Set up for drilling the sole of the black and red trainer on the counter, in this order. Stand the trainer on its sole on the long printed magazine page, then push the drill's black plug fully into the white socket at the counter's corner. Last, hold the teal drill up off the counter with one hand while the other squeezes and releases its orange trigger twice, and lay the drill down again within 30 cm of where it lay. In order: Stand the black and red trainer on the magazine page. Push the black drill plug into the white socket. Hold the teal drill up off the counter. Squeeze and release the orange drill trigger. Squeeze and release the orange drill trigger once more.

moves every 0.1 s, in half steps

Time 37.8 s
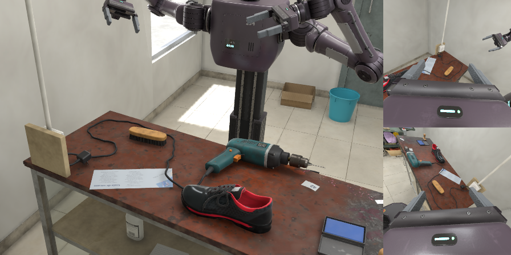C529 R437608642527550417420463452110e464609752 L550588576405529486482488598110e661625595

R504498502 L504500502
R502504503 L504504502
R501516502e499516498 L502516503e499516498
R503530501e496534498 L502530503e499532498
R503542501e499542498 L503544501e500544500
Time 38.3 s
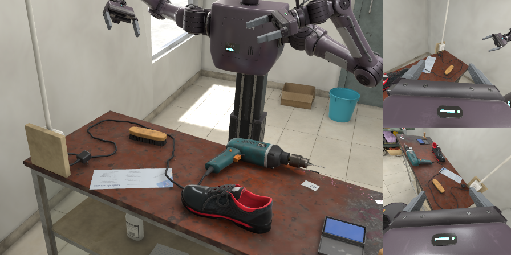C529 R437613642527550417420463452110e464613752 L550593576405529486482488598110e662629595

R501552502e504544502 L503552501e501552504
R502550503e501544502 L502550503e501550504
R504536502e500538500 L502538503e501538502
R504534502e499536498 L504534502e500536500
R502534503e499536498 L504534502e500536500
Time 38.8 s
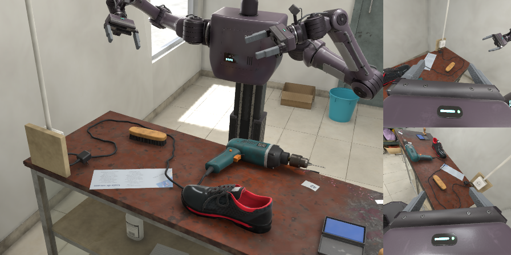C529 R437625642527550417420463452110e464624753 L550605576405529486482488598110e662641596

R501532502e497536499 L503534501e499534498
R503534501e496538498 L503536501e499536498
R503532501e496536498 L502530503e499534498
R502518503e495528496 L502518503e498522494
R502504503
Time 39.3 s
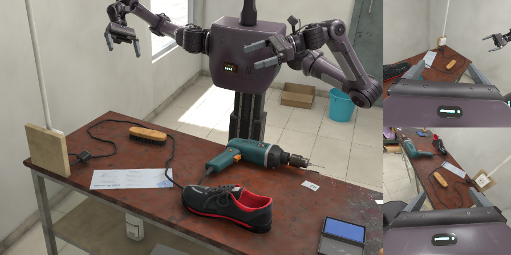C529 R437633642527550417420463452110e464634752 L550613576405529486482488598110e661650595

hold
hold
hold
hold
R497504485504512488460 L502510482496502498500
R491512468507528471460 L504524459493502493500
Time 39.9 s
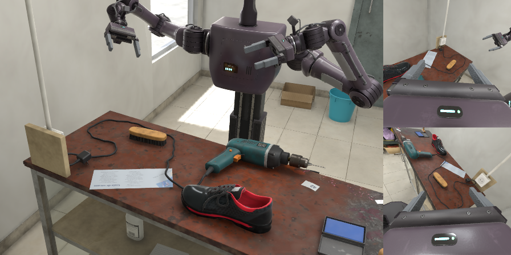C529 R437633641526550417417467455110e463635752 L550613574406530486483490598110e662650595

R483518449512542456460 L505536436488502489500
R478522438514550445460 L505544422486504486500
R477524433513556441461 L505548415484504484500
R476528432511558437500 L506550412483504485500
R479528432508558437500 L506550412483504485500
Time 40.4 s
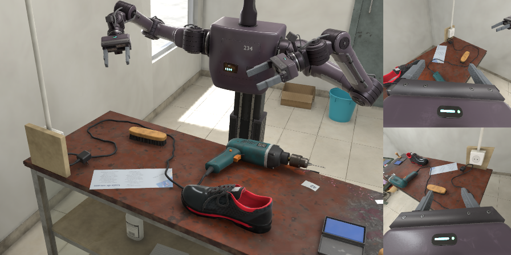C529 R431640623511550414402519498070e455636745 L551626553410540485486505599110e660647593

R480526434505558436500 L506550412484504484500
R480528434505560436500e461498456 L506548412484504484500e477480477
R480530434503560436500e459496450 L506548412484504484500e474482476
R481528436501558437500 L508548411484504487500e471482474
R481528436498558436500 L506550412486504486500e466482475
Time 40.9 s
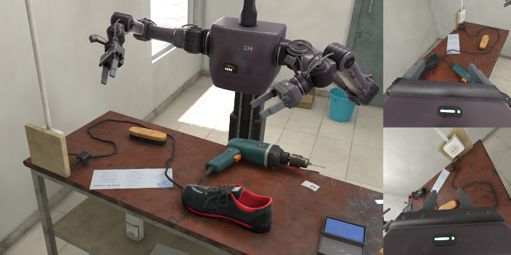C529 R425648604495552415443568545051e444635733 L552640527415551483493521598110e653643586

R484530436497560437500 L506548412486504486500e457480468
R487530437494560437500 L504548413486506486500e454476471
R488530438492560438500 L506548412484504484500e452468472
R489530440492562438500 L506546412484504484500e446460469
R492528441490562439500 L504548413486506486500e434458470
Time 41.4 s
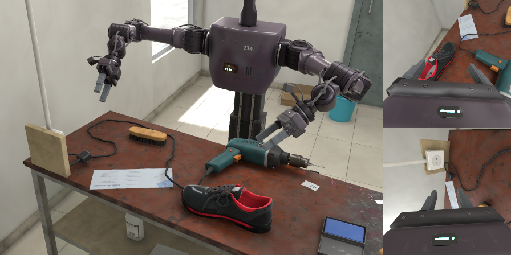C529 R420657586480556419521583552051e435632716 L553654502422560480502534594110e641635578

R492530441489562440500 L504548413486506486500e422452470
R494532441485562442500 L504546416486504486500e407448476
R495534443484562443500 L504542423487504487500e395450479
R497534445483564442500 L504530442489502491500e398466489
R498534443483564442500 L503512462491502494500e413482493
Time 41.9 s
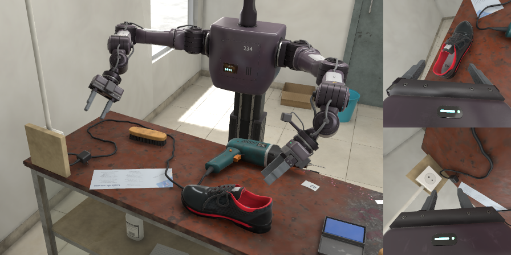C529 R418666569466561428582557510051e431630694 L554666480429567476512544589110e617623572

R502536446482564445500 L503506486
R504538445482566447500 L503500501
R505540446481564450500
R505538451483560456500
R504532463487546466500
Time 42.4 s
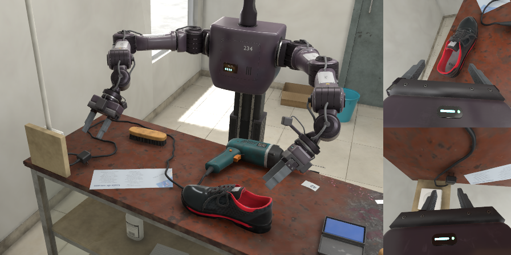C529 R418678553458568440586510450051e434632670 L554667477430567476513545588110e612622572

R503522476489532476500 L501500509499500498500
R502510492494518487500
hold
hold
hold
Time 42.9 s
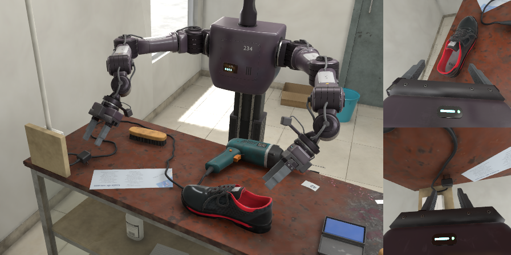C529 R418681550457571444578498437051e435634664 L554667477430567475513546588110e612622572

hold
hold
hold
hold
R502496503
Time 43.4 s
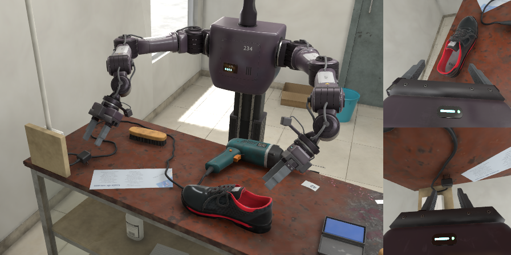C529 R418681550457571444578498438051e435634664 L554667477430567476513545588110e612622572

hold
hold
hold
R494510492501500502497 L488522508e500512500
R488522482504500502500 L476546507500498500500e503524498
R481534472 L466564503e489530498
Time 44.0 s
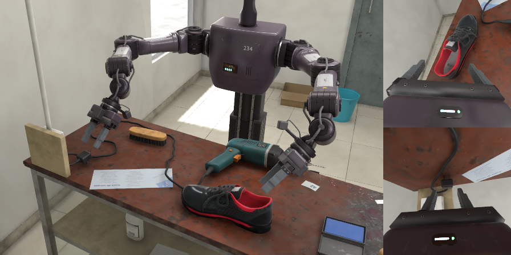C529 R417683548457571445578499438051e437635662 L551672477431568475513545588110e614624572

R477538470504500502500 L460566498e468532495
R479532476 L463556498
R486522486 L473536499498498501500
R495508496 L486516504
hold
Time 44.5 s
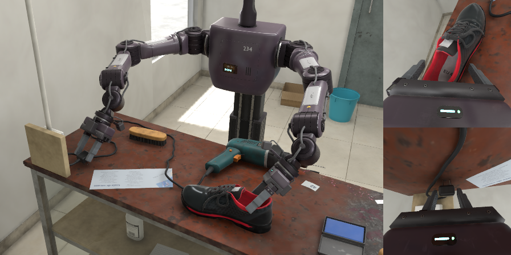C529 R412691541456572446578501438048e439637656 L542685475431567475512545588110e608630571

hold
R502498503500500500460 L504498507500500500460
R501500502500500500460 L502500506500500500460
R500500500500500500460 L500500507500500500460
hold
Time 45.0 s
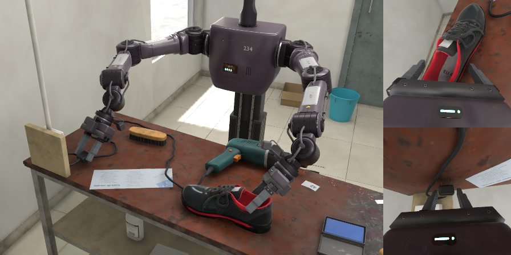C529 R412691541456572446578501438048e439637656 L542685475431567475512546588109e607630572

L503498508500500500460
R503496505500500500464 L504498509500500500460
L501504509500498500490
L494512506501498502490
R498502497 L491514501498498501490
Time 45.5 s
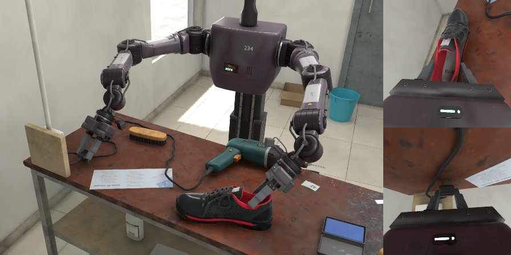C529 R413690542456572446578501438035e440637655 L544683476430567476513545588063e607629572

L491514501498498501490
R500500500 L491514501498498501490
L497502502498498501460
L501500509497498499490
R501498504 L498506504497498499490
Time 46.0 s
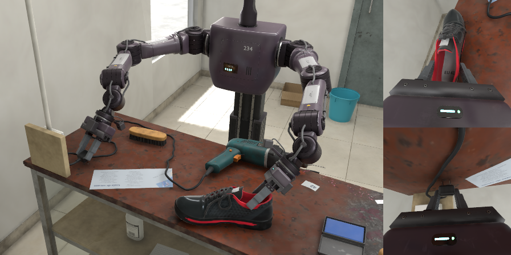C529 R413690542456572446578501438035e440637655 L543684475430567475512545588062e607630572

R498500501 L498506504498500501490
L496506505498500501490
R501496502 L496502505500498500490
R504480507 L498482504500498500490
R504462509 L498460504498500501490
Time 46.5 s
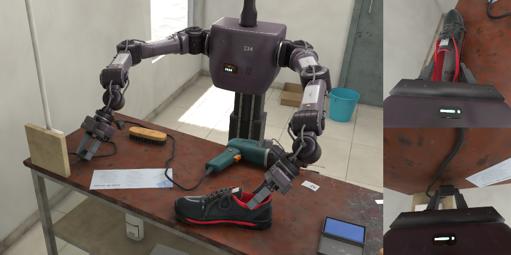C529 R413689542456572446578501438035e439637656 L543683475431568476512544589062e606629572

R503456512e501480497 L499442506
R506460516e499480496 L503442512
R505474511 L506464513
hold
L503496505
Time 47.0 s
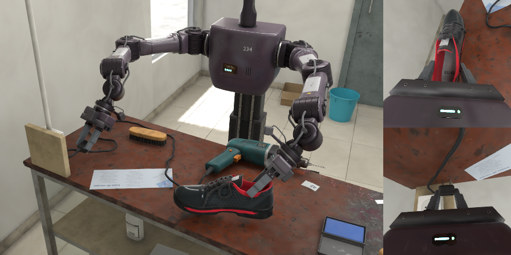C529 R413682544456572446578501438035e439633657 L543673475431568475512545588061e607624572

hold
hold
L502494511
hold
hold
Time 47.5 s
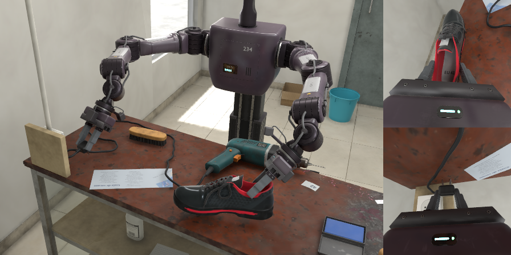C529 R413682543456572446578501438035e439633657 L543673475431568475512545588061e607624572

hold
hold
hold
R501494512507484510500 L485494520501496504500
R496492519516468520500 L463490534503494505500
R494488523526454531500 L444486549505494504500
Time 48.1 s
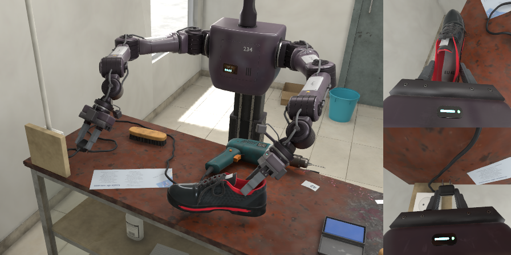C529 R412682545458573446587514452035e438632659 L537673478431568474509544589061e610624572

R489486527531442539500 L431486556506496501500
R488486525532436541500 L422488560507496503500
R487488521535434542500 L417490560507496503500
R488488518534432544500e500474500 L417494560504496502500
R488488515532432544500e500476500 L418496557504496502500
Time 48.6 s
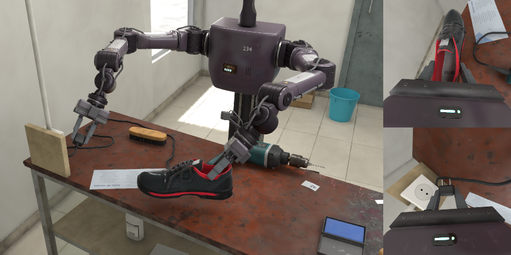C529 R408680550463575446582554519035e436626663 L514671493433569474505540592061e610623572

R492488513532432544500e502482496 L418496557505496504500
R493490512532430544500e504478492 L419496559504496502500
R494490509532430544500 L421494558504496502500
R494490506532430544500 L421494555504496502500
R496492505532430544500 L420494556505496504500
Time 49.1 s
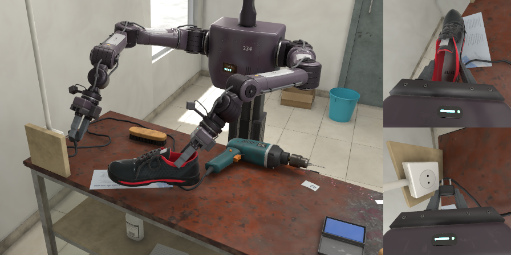C529 R404678552467578447524561576035e437620664 L490671508435571473501536593061e598623573

R497492507529430543500 L420494556505496504500
R497492507529430543500 L420494556504496502500
R496492508529430543500 L420494556504496502500
R494492509529428543500 L421496558504496502500
R492492510529428543500e513478487 L429504552504496502500
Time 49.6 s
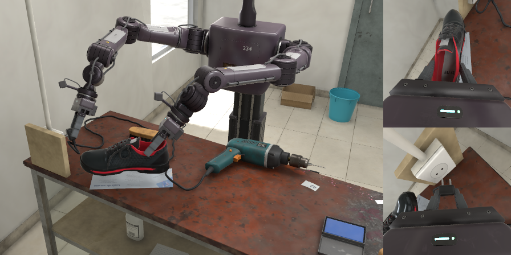C529 R402677553471580448448532579035e438615664 L467671522436572474496531595061e579623579

R491492511526432543500e512478485 L452526537
R489492509524438539500e511482488 L481548518
R493494507518452531500 L501548504499498503500
R497494507512468521500 L507536503
R499494506505482511500 L507516503
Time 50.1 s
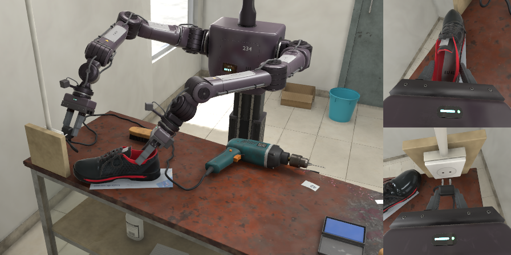C529 R399676555471581449413501550035e439610663 L462683525436572473495531595061e573628581

R500496507
L503494505
hold
hold
R506498501
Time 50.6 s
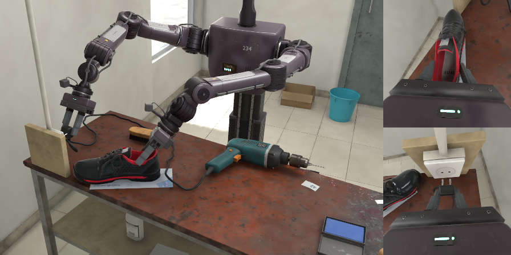C529 R399676555471581448413500549035e439610664 L461683526436572473495531595061e573629581

L508494502
R507498503 L511492505
R508496504
hold
hold
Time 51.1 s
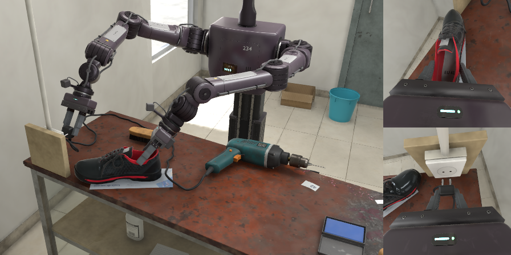C529 R399676555471581448413500549035e439610664 L462682526436572473495531595061e574629581

hold
R494500492503498501500 L505496504499500503537
R488504482 L505498504500500500500
R491502479 L506498501
R494498484
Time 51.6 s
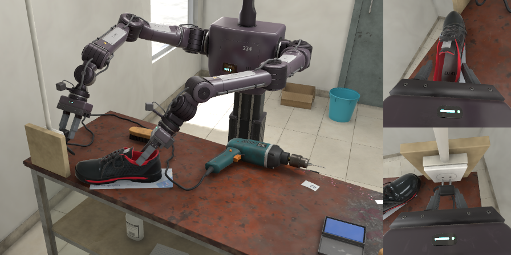C529 R397677551472582449412500548035e441611659 L462682526437573473495531595080e573628581

R496496491 L507498503
R497496492 L508496504
L518478509
L529458514
L540438517
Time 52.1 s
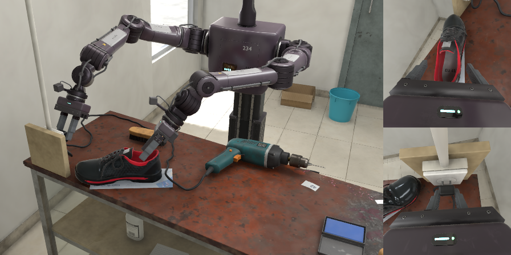C529 R395677550472581449412500548035e443611656 L466676527436572473495531595098e578626579

L545428520
L538440518
L531458513502502499497
L538474513508508494500
L556484515517514489500
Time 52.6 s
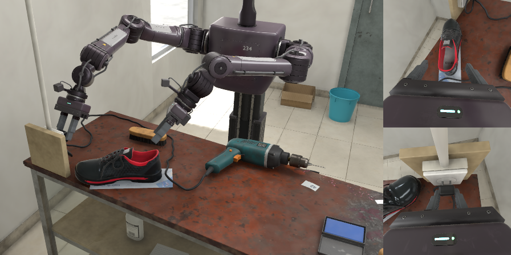C529 R395677550472581449412500548035e443612656 L475664531437574476498529596095e588619576

L581492520525524483500
L600498524532532479500
L612506526535536477500
L614510530532536476500e481460518
L614514530527534479500e488454518
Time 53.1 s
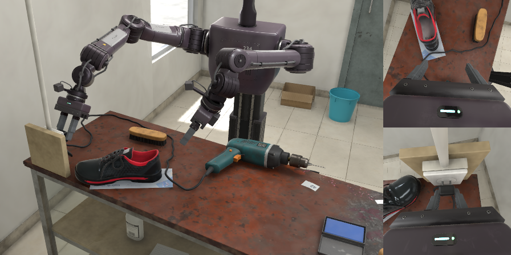C529 R395677550472581449412499548035e443612656 L500665537451586515528499596095e591611577

L616518526521530481500e498456516
L617520523516524484500e519462511
L617520523513518487500e541468507
L615520524509512492500e562476502
L610520525506506494500
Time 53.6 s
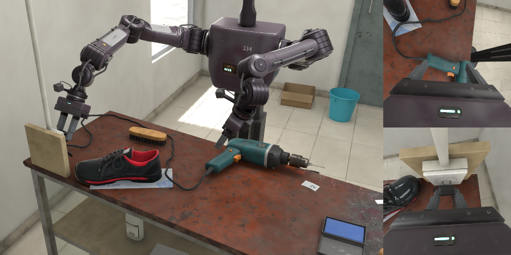C529 R395677550472581449412500548035e443612656 L533670543468588536546481587095e604601579

L609520526
L605520528502502499500
L600522527500502500500
L590524526498500501500
L569520521
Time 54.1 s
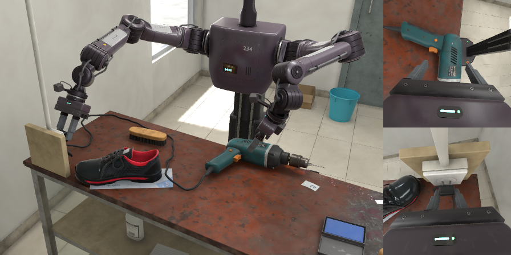C529 R395677550472581449412499548035e443612656 L559676550468588536546481587095e632602582

L548516514
L524506508
hold
hold
hold
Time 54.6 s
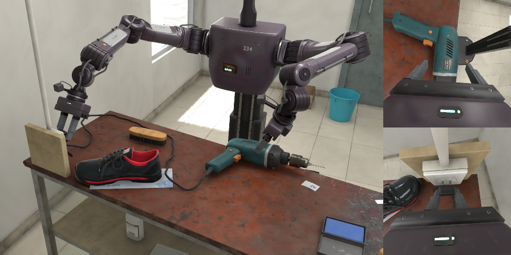C529 R395677550472581449412500548035e443612656 L563678551469588536547481586095e637603583

hold
hold
L502500503
L501502504
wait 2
L503498501
hold
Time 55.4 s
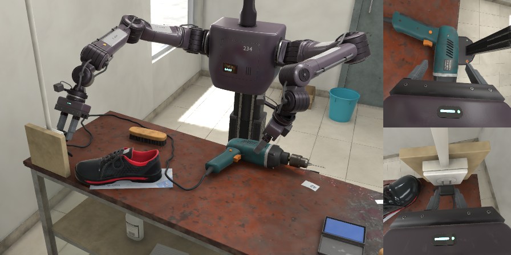C529 R395677550472582449412500548035e443612656 L563678551469588536547481586095e637604583

R502496499
R498496494
R497498488
R493500483497500502500
R492500481
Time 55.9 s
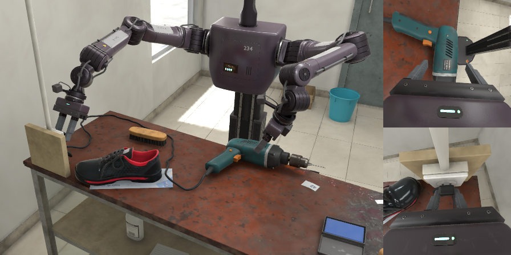C529 R394677548471581449412499548035e444613653 L563678551469588536547481586095e636604583

R492500481496498501500
R490502478494498502500
R488502475
R486504476493500504500 L496502498500500500500
R489506476490500507500 L498502497
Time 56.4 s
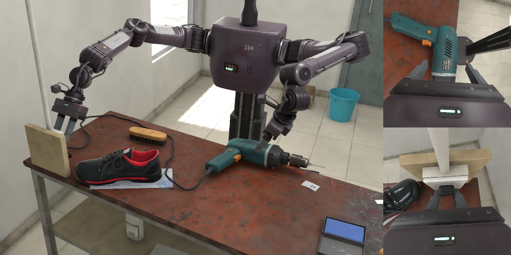C529 R394677547471580448412499548035e446614649 L564678552468588536547481587095e636604583

R490506478491498504500
R490504478497496502500
R490502478502496499500
R491502479503500498500
R489502481502502499500
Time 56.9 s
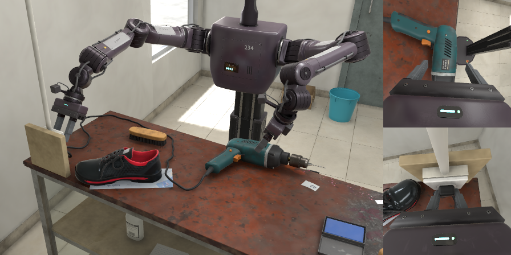C529 R394677546472581449412500548035e446615648 L564678552468588536547481587095e636604582

R491504479498504501500e506516487
R491504479495504503500
R491504479495500503500
R491504479497498502500
hold
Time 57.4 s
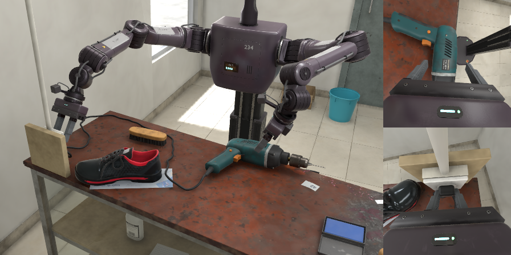C529 R394677546471581449413499549035e445616649 L564678552468588536547481587095e636603582

R491504479497498502500 L497502495
hold
hold
R496502486
R500500493498498501500
R503498501
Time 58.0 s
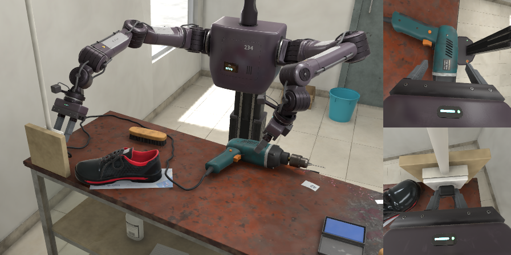C529 R394677546470580448413499549035e444616650 L563678551468588536546481587095e636603582

R506498506500500500500
hold
R508498504
R507498507
hold
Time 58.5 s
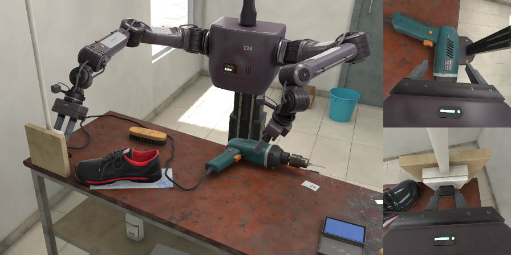C529 R394677546470580448413499549035e443615653 L563678551469588536547481586095e637603583

hold
R507498507500500500518 L498518511500500500495
R508496509 L491538518
R512484514 L486552522
R517468525 L485556524
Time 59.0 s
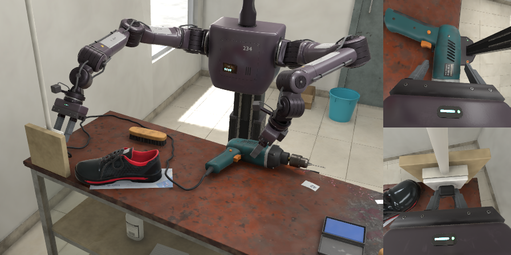C529 R394677546471581449413499549035e443614654 L560686553469588537547481586090e638607582

R526448538 L488548525
R524444544500500500500 L493532522
R517460529 L495516511
R510478515
R503490505 L499502496500502500500
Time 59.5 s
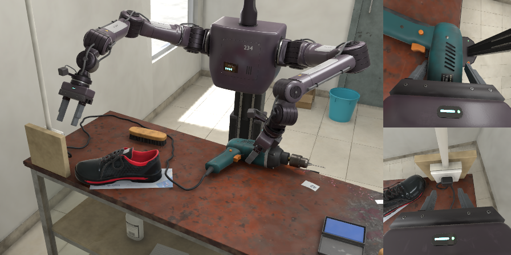C529 R399665555471580448413500549053e440609663 L558693557469588536547481586090e637611580

hold
L502498503500500500500
L503498505500500500460
L503498505500500500460
L502498503500500500460
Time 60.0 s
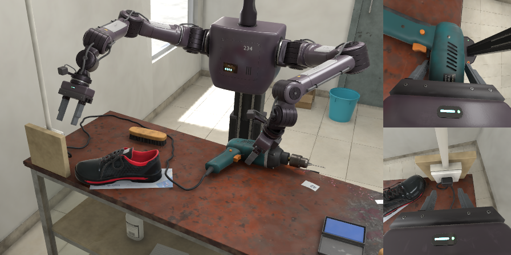C529 R399665555471581449413499549053e440609663 L558694557469588537547481586090e637611580

hold
L501500502500500500460
L502500503500500500490
L502500503498500501490
L502500503498500501490
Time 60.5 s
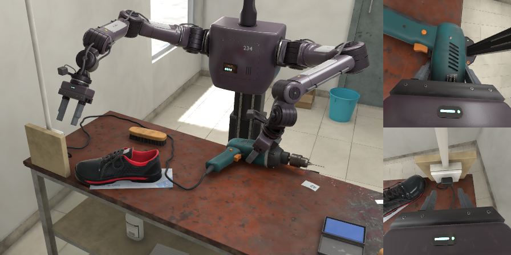C529 R398665555471581449413499549053e440609663 L558693556469588537547481586074e637611580

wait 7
R502498503
R501498504
R499498506
hold
hold
hold
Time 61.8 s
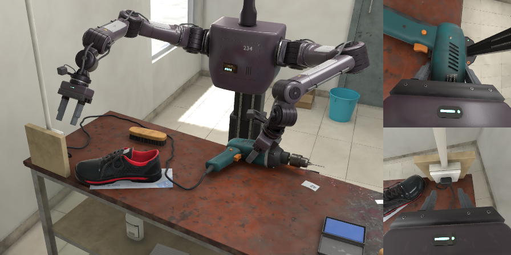C529 R398665555471581449413499549053e440609663 L558693556469588537547481586074e637611580

R527496501501486502529 L502478503
R555494497503470501500 L503456505500504500500
R583490498504456499500 L502432506497514502500
R601488500504444499500 L506416508493524504500
R609490501504438499500 L505420511493528504500
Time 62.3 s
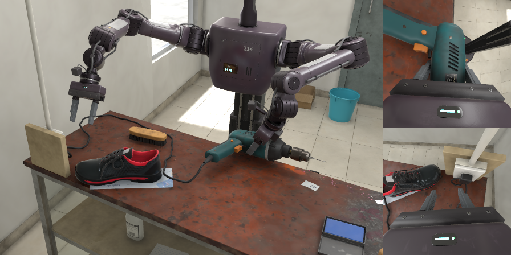C529 R414664553488582445402498519061e439608667 L559684557473588540556481581074e635605581

R611492500503436498500 L504434509495526503500
R613494496502434496500e512488482 L502452506497520502500
R613494496502434496500 L501462502495514503500
R614492498499434496500 L501474502497508502500
R616490501499434496500
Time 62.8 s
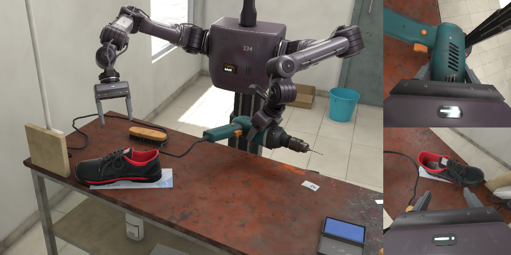C529 R442662552520583449407500464082e441605664 L559674559478588542569484570074e630598583

R614488505499434496500
R612486505498434494500 L502488503497500502500
R610488506497434492500
R610488506496434493500 L501488502496502501500
R609488504496434493500
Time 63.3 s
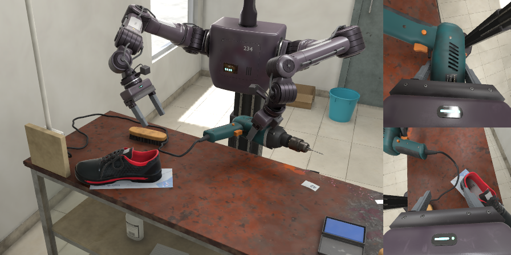C529 R476659552553580473452502412082e450601652 L559674559478588542570484570074e631598583

R607488505496436493500 L501490502497500502500
R607490508496438493500
R605492509496438493500
R605496509494438492500
R602500509496440491500
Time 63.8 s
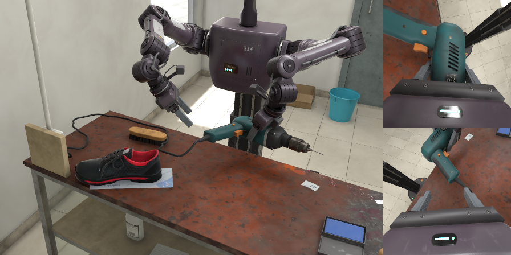C529 R505657552564576507512499401082e469597635 L560674559478588542569484570074e631598583

R595504509496446491500
R585506508496452491500
R566506509497464492500
R544504509497476495500
R520500508498488497500
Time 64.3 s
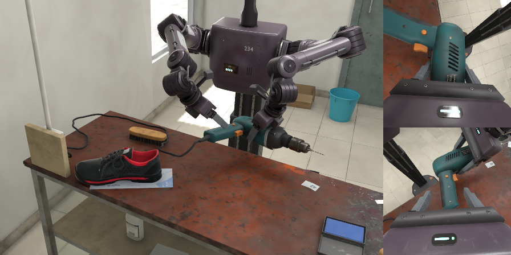C529 R526659552561572531550495413082e486603624 L560674558478588542569484570074e631598583

hold
hold
hold
hold
hold
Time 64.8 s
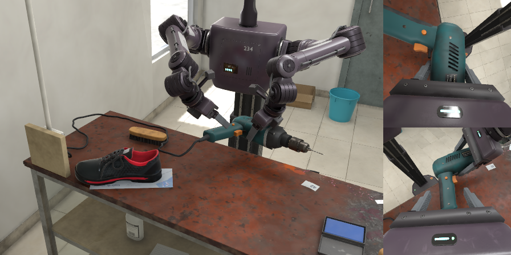C529 R527659552562572532551494414082e486603624 L559674559478588542570484570074e631598583

R498498508 L499488506
R497498509 L497488507
R497498509
hold
hold
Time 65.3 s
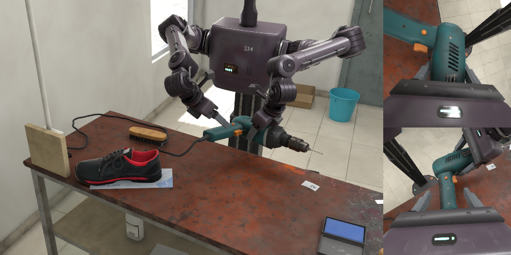C529 R526659553562572532551495414082e486603624 L559674559478588542569484570074e631598583

hold
R513514516501500502500
R526530524501498504500
R536540529501498504500
R539544529501500504500
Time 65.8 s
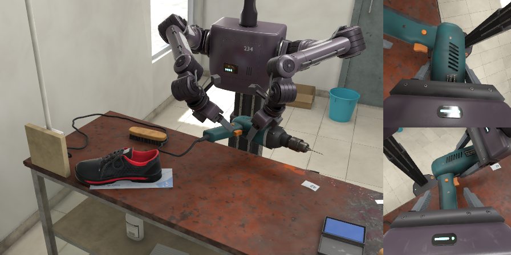C529 R530664555560573533552496415082e486603624 L559674559478588542569484570074e631598583

R532540527
R523528520
R512514514
hold
hold
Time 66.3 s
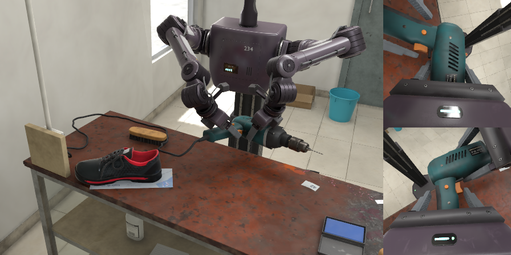C529 R537672559559574533552497414082e485604624 L559674559478588542569484570074e631598583

R499498506500500500468
hold
hold
hold
hold
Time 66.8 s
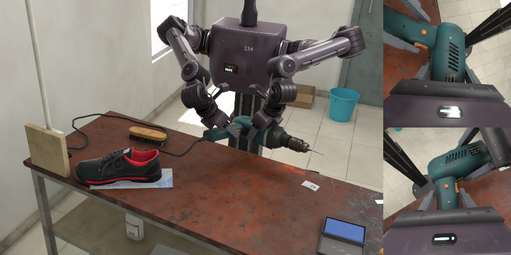C529 R537672559559574533552497414061e485604624 L559674559478588542569484570074e631598583

hold
R500496507
hold
hold
hold
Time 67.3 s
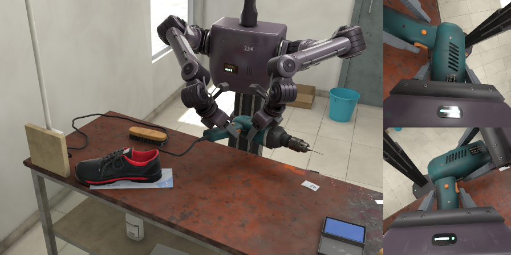C529 R537672559559574533552497414060e485604624 L559674559478588542570484570074e631598583

hold
hold
hold
hold
R500498507499500498519
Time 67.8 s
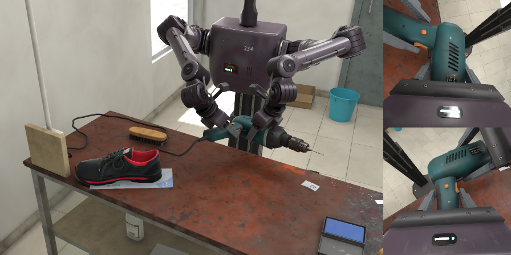C529 R537672559559574533552497414060e485604624 L559674559478588542570484570074e631598583

hold
hold
R500496507500498500500
hold
R499498506
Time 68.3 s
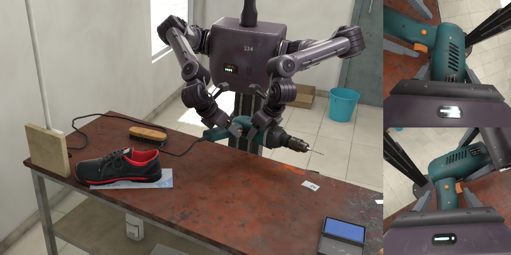C529 R537672559558574534552497415079e485604624 L559674559478588542569484570074e631598583

hold
hold
hold
hold
hold
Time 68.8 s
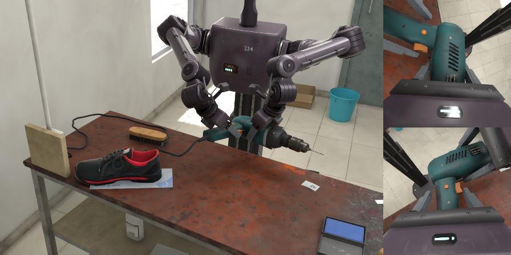C529 R537672559559574534552497415079e485604624 L559674559478588542569484570074e631598583

R497498507
hold
hold
hold
hold
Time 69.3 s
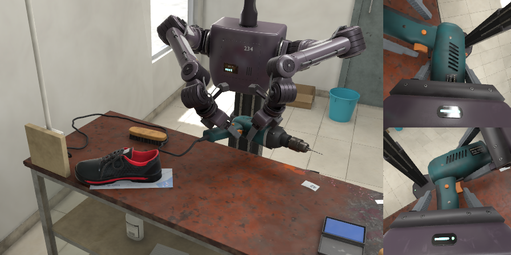C529 R537672559559574534552497415079e485604624 L559674559478588542569484570074e631598583

hold
R499496506500500500470
hold
hold
hold
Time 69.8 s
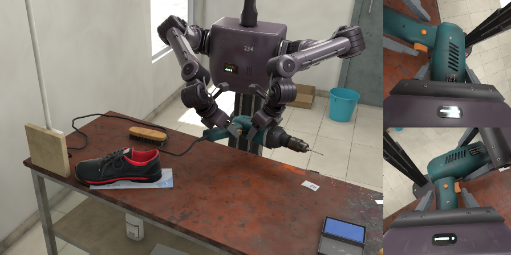C529 R537672558559574534552497415064e485604624 L559674559478588542570484570074e631598583

hold
hold
hold
hold
hold
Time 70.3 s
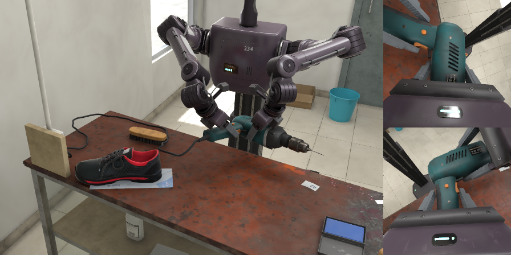C529 R537672558558574534552497415060e485604624 L559674559478588542570484570074e631598583

hold
hold
hold
hold
hold
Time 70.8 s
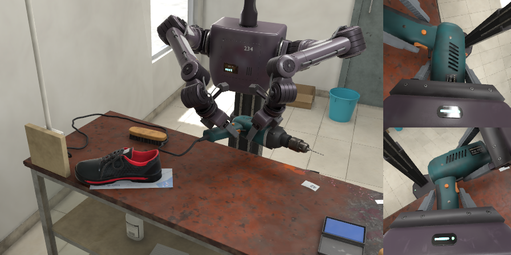C529 R537672558559574534552497415060e485604624 L559674559478588542570484570074e631598583

hold
hold
hold
hold
hold
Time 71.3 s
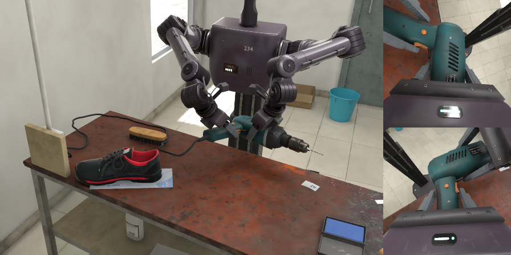C529 R537672558559574534552497415060e485604624 L559674559478588542570484570074e631598583

hold
hold
hold
hold
hold
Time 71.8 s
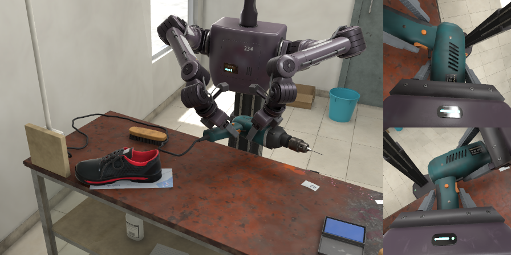C529 R537672558559574534552497415060e485604624 L559674559478588542570484570074e631598583

hold
hold
hold
hold
hold
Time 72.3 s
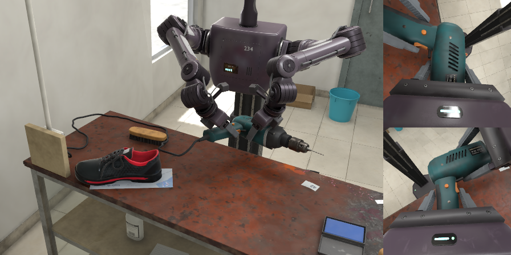C529 R537672558559574534552497415060e485604624 L559674559478588542570484570074e631598583

hold
hold
hold
hold
hold
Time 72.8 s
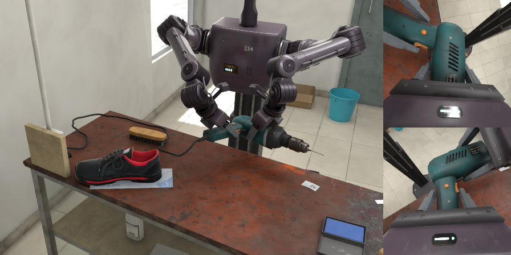C529 R537672558558574534552497415060e485604624 L559674559478588542570484570074e631598583

hold
R500498507500500500521
hold
hold
hold
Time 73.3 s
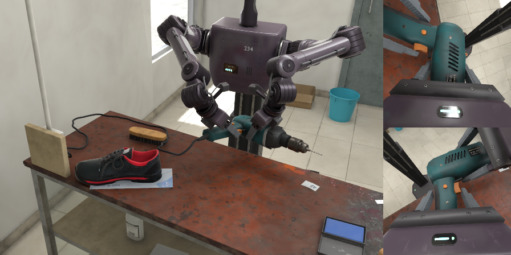C529 R537672559559574534552497415076e485604624 L559674559478588542570484569074e631598583

hold
hold
hold
hold
hold
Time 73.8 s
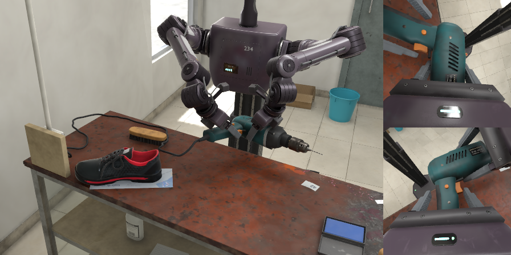C529 R537672559558574534552498415081e485604624 L559674559478588542569484570074e631598583

hold
R496494505
R488480501
R477462494
R466444489
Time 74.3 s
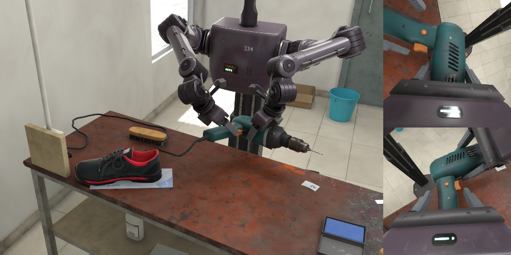C529 R534667557558574534552498415081e486603624 L559674559478588542570484570074e631598583

R459434486e524502493 L499492503
R458432485e527508489 L496502498498492501500
R464438486e519514489 L494512492500486500500
R473454492e511518491 L492522488500480500500
R482472498 L490528485499478498500
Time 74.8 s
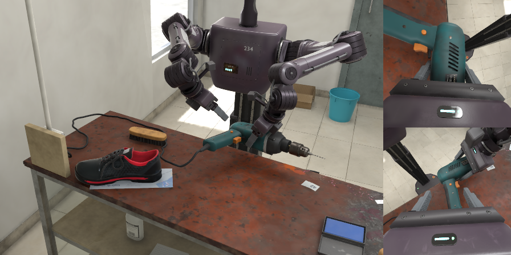C529 R525652552558574534552497415081e489601624 L558679557474588540562483577074e632602582

R491486504 L490532485499476498500
L491532487500478500500
L494532492498484501500
L497530495497490499500
L498522501
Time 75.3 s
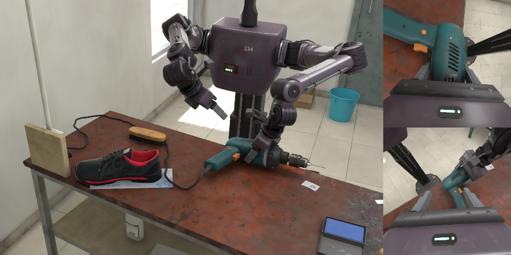C529 R524650551558574534552498415081e489602624 L556692553469588537547481586074e634610579

L499512503
hold
L501494502
hold
hold
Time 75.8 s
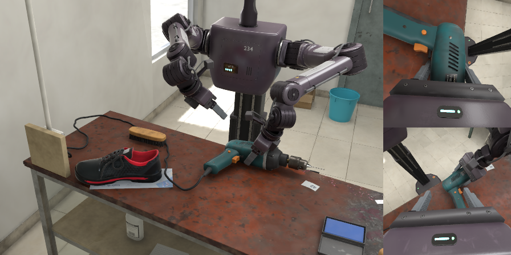C529 R524650551558574534552498415081e489602624 L556693553469588536548481586074e634611579

hold
L499502503500500500515
hold
hold
hold
hold
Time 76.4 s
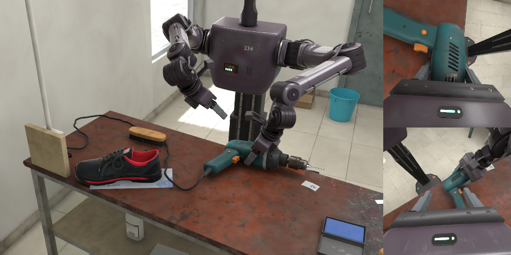C529 R524650551558574534552498415081e489602624 L556693553469588537547481586074e633611578

hold
hold
hold
hold
hold
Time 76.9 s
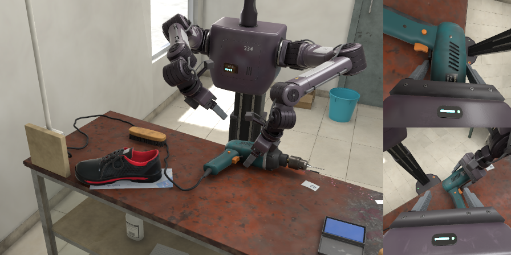C529 R524651551558574534552498415081e489602624 L556694553469588537548481586089e633612578

hold
hold
L499498503500500500506
L502486499
L508470494
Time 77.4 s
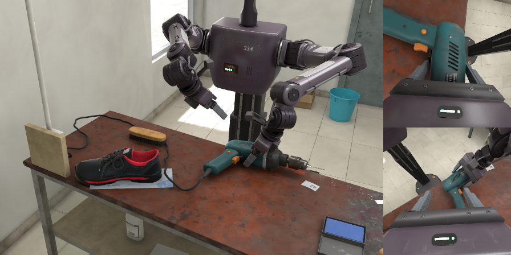C529 R524650551558574534552498415081e489602624 L556693553469588537548481586089e633611579

L514452488
L519436482
L520430479
L520432479e475458509
L516446484
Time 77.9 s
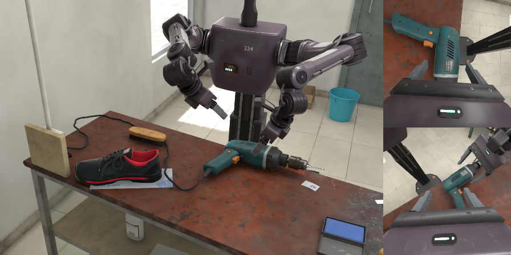C529 R524650551558574534552498415081e489602624 L562677547468588537547481586095e632603582

L509460489
L505478497
hold
hold
hold
hold
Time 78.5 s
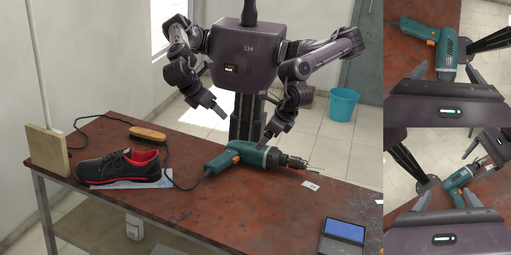C529 R524650551558574534552498415081e489602624 L563672545469588537548481586095e630599583

hold
hold
hold
L498500504
hold
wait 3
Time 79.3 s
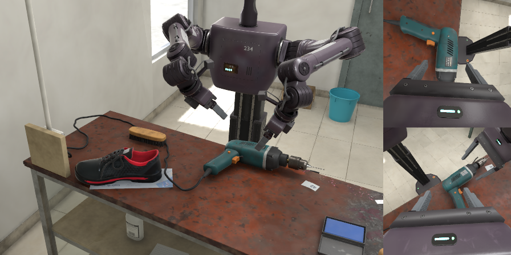C529 R524650551558574534552498415081e489602624 L563672545469588537548481586095e630599582

hold
hold
hold
hold
hold
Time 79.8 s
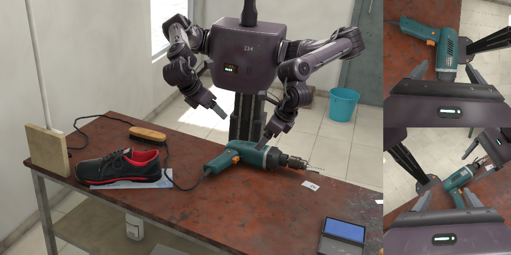C529 R524650551558574534552498415081e489602624 L563672545469588537548481586095e630599582

done
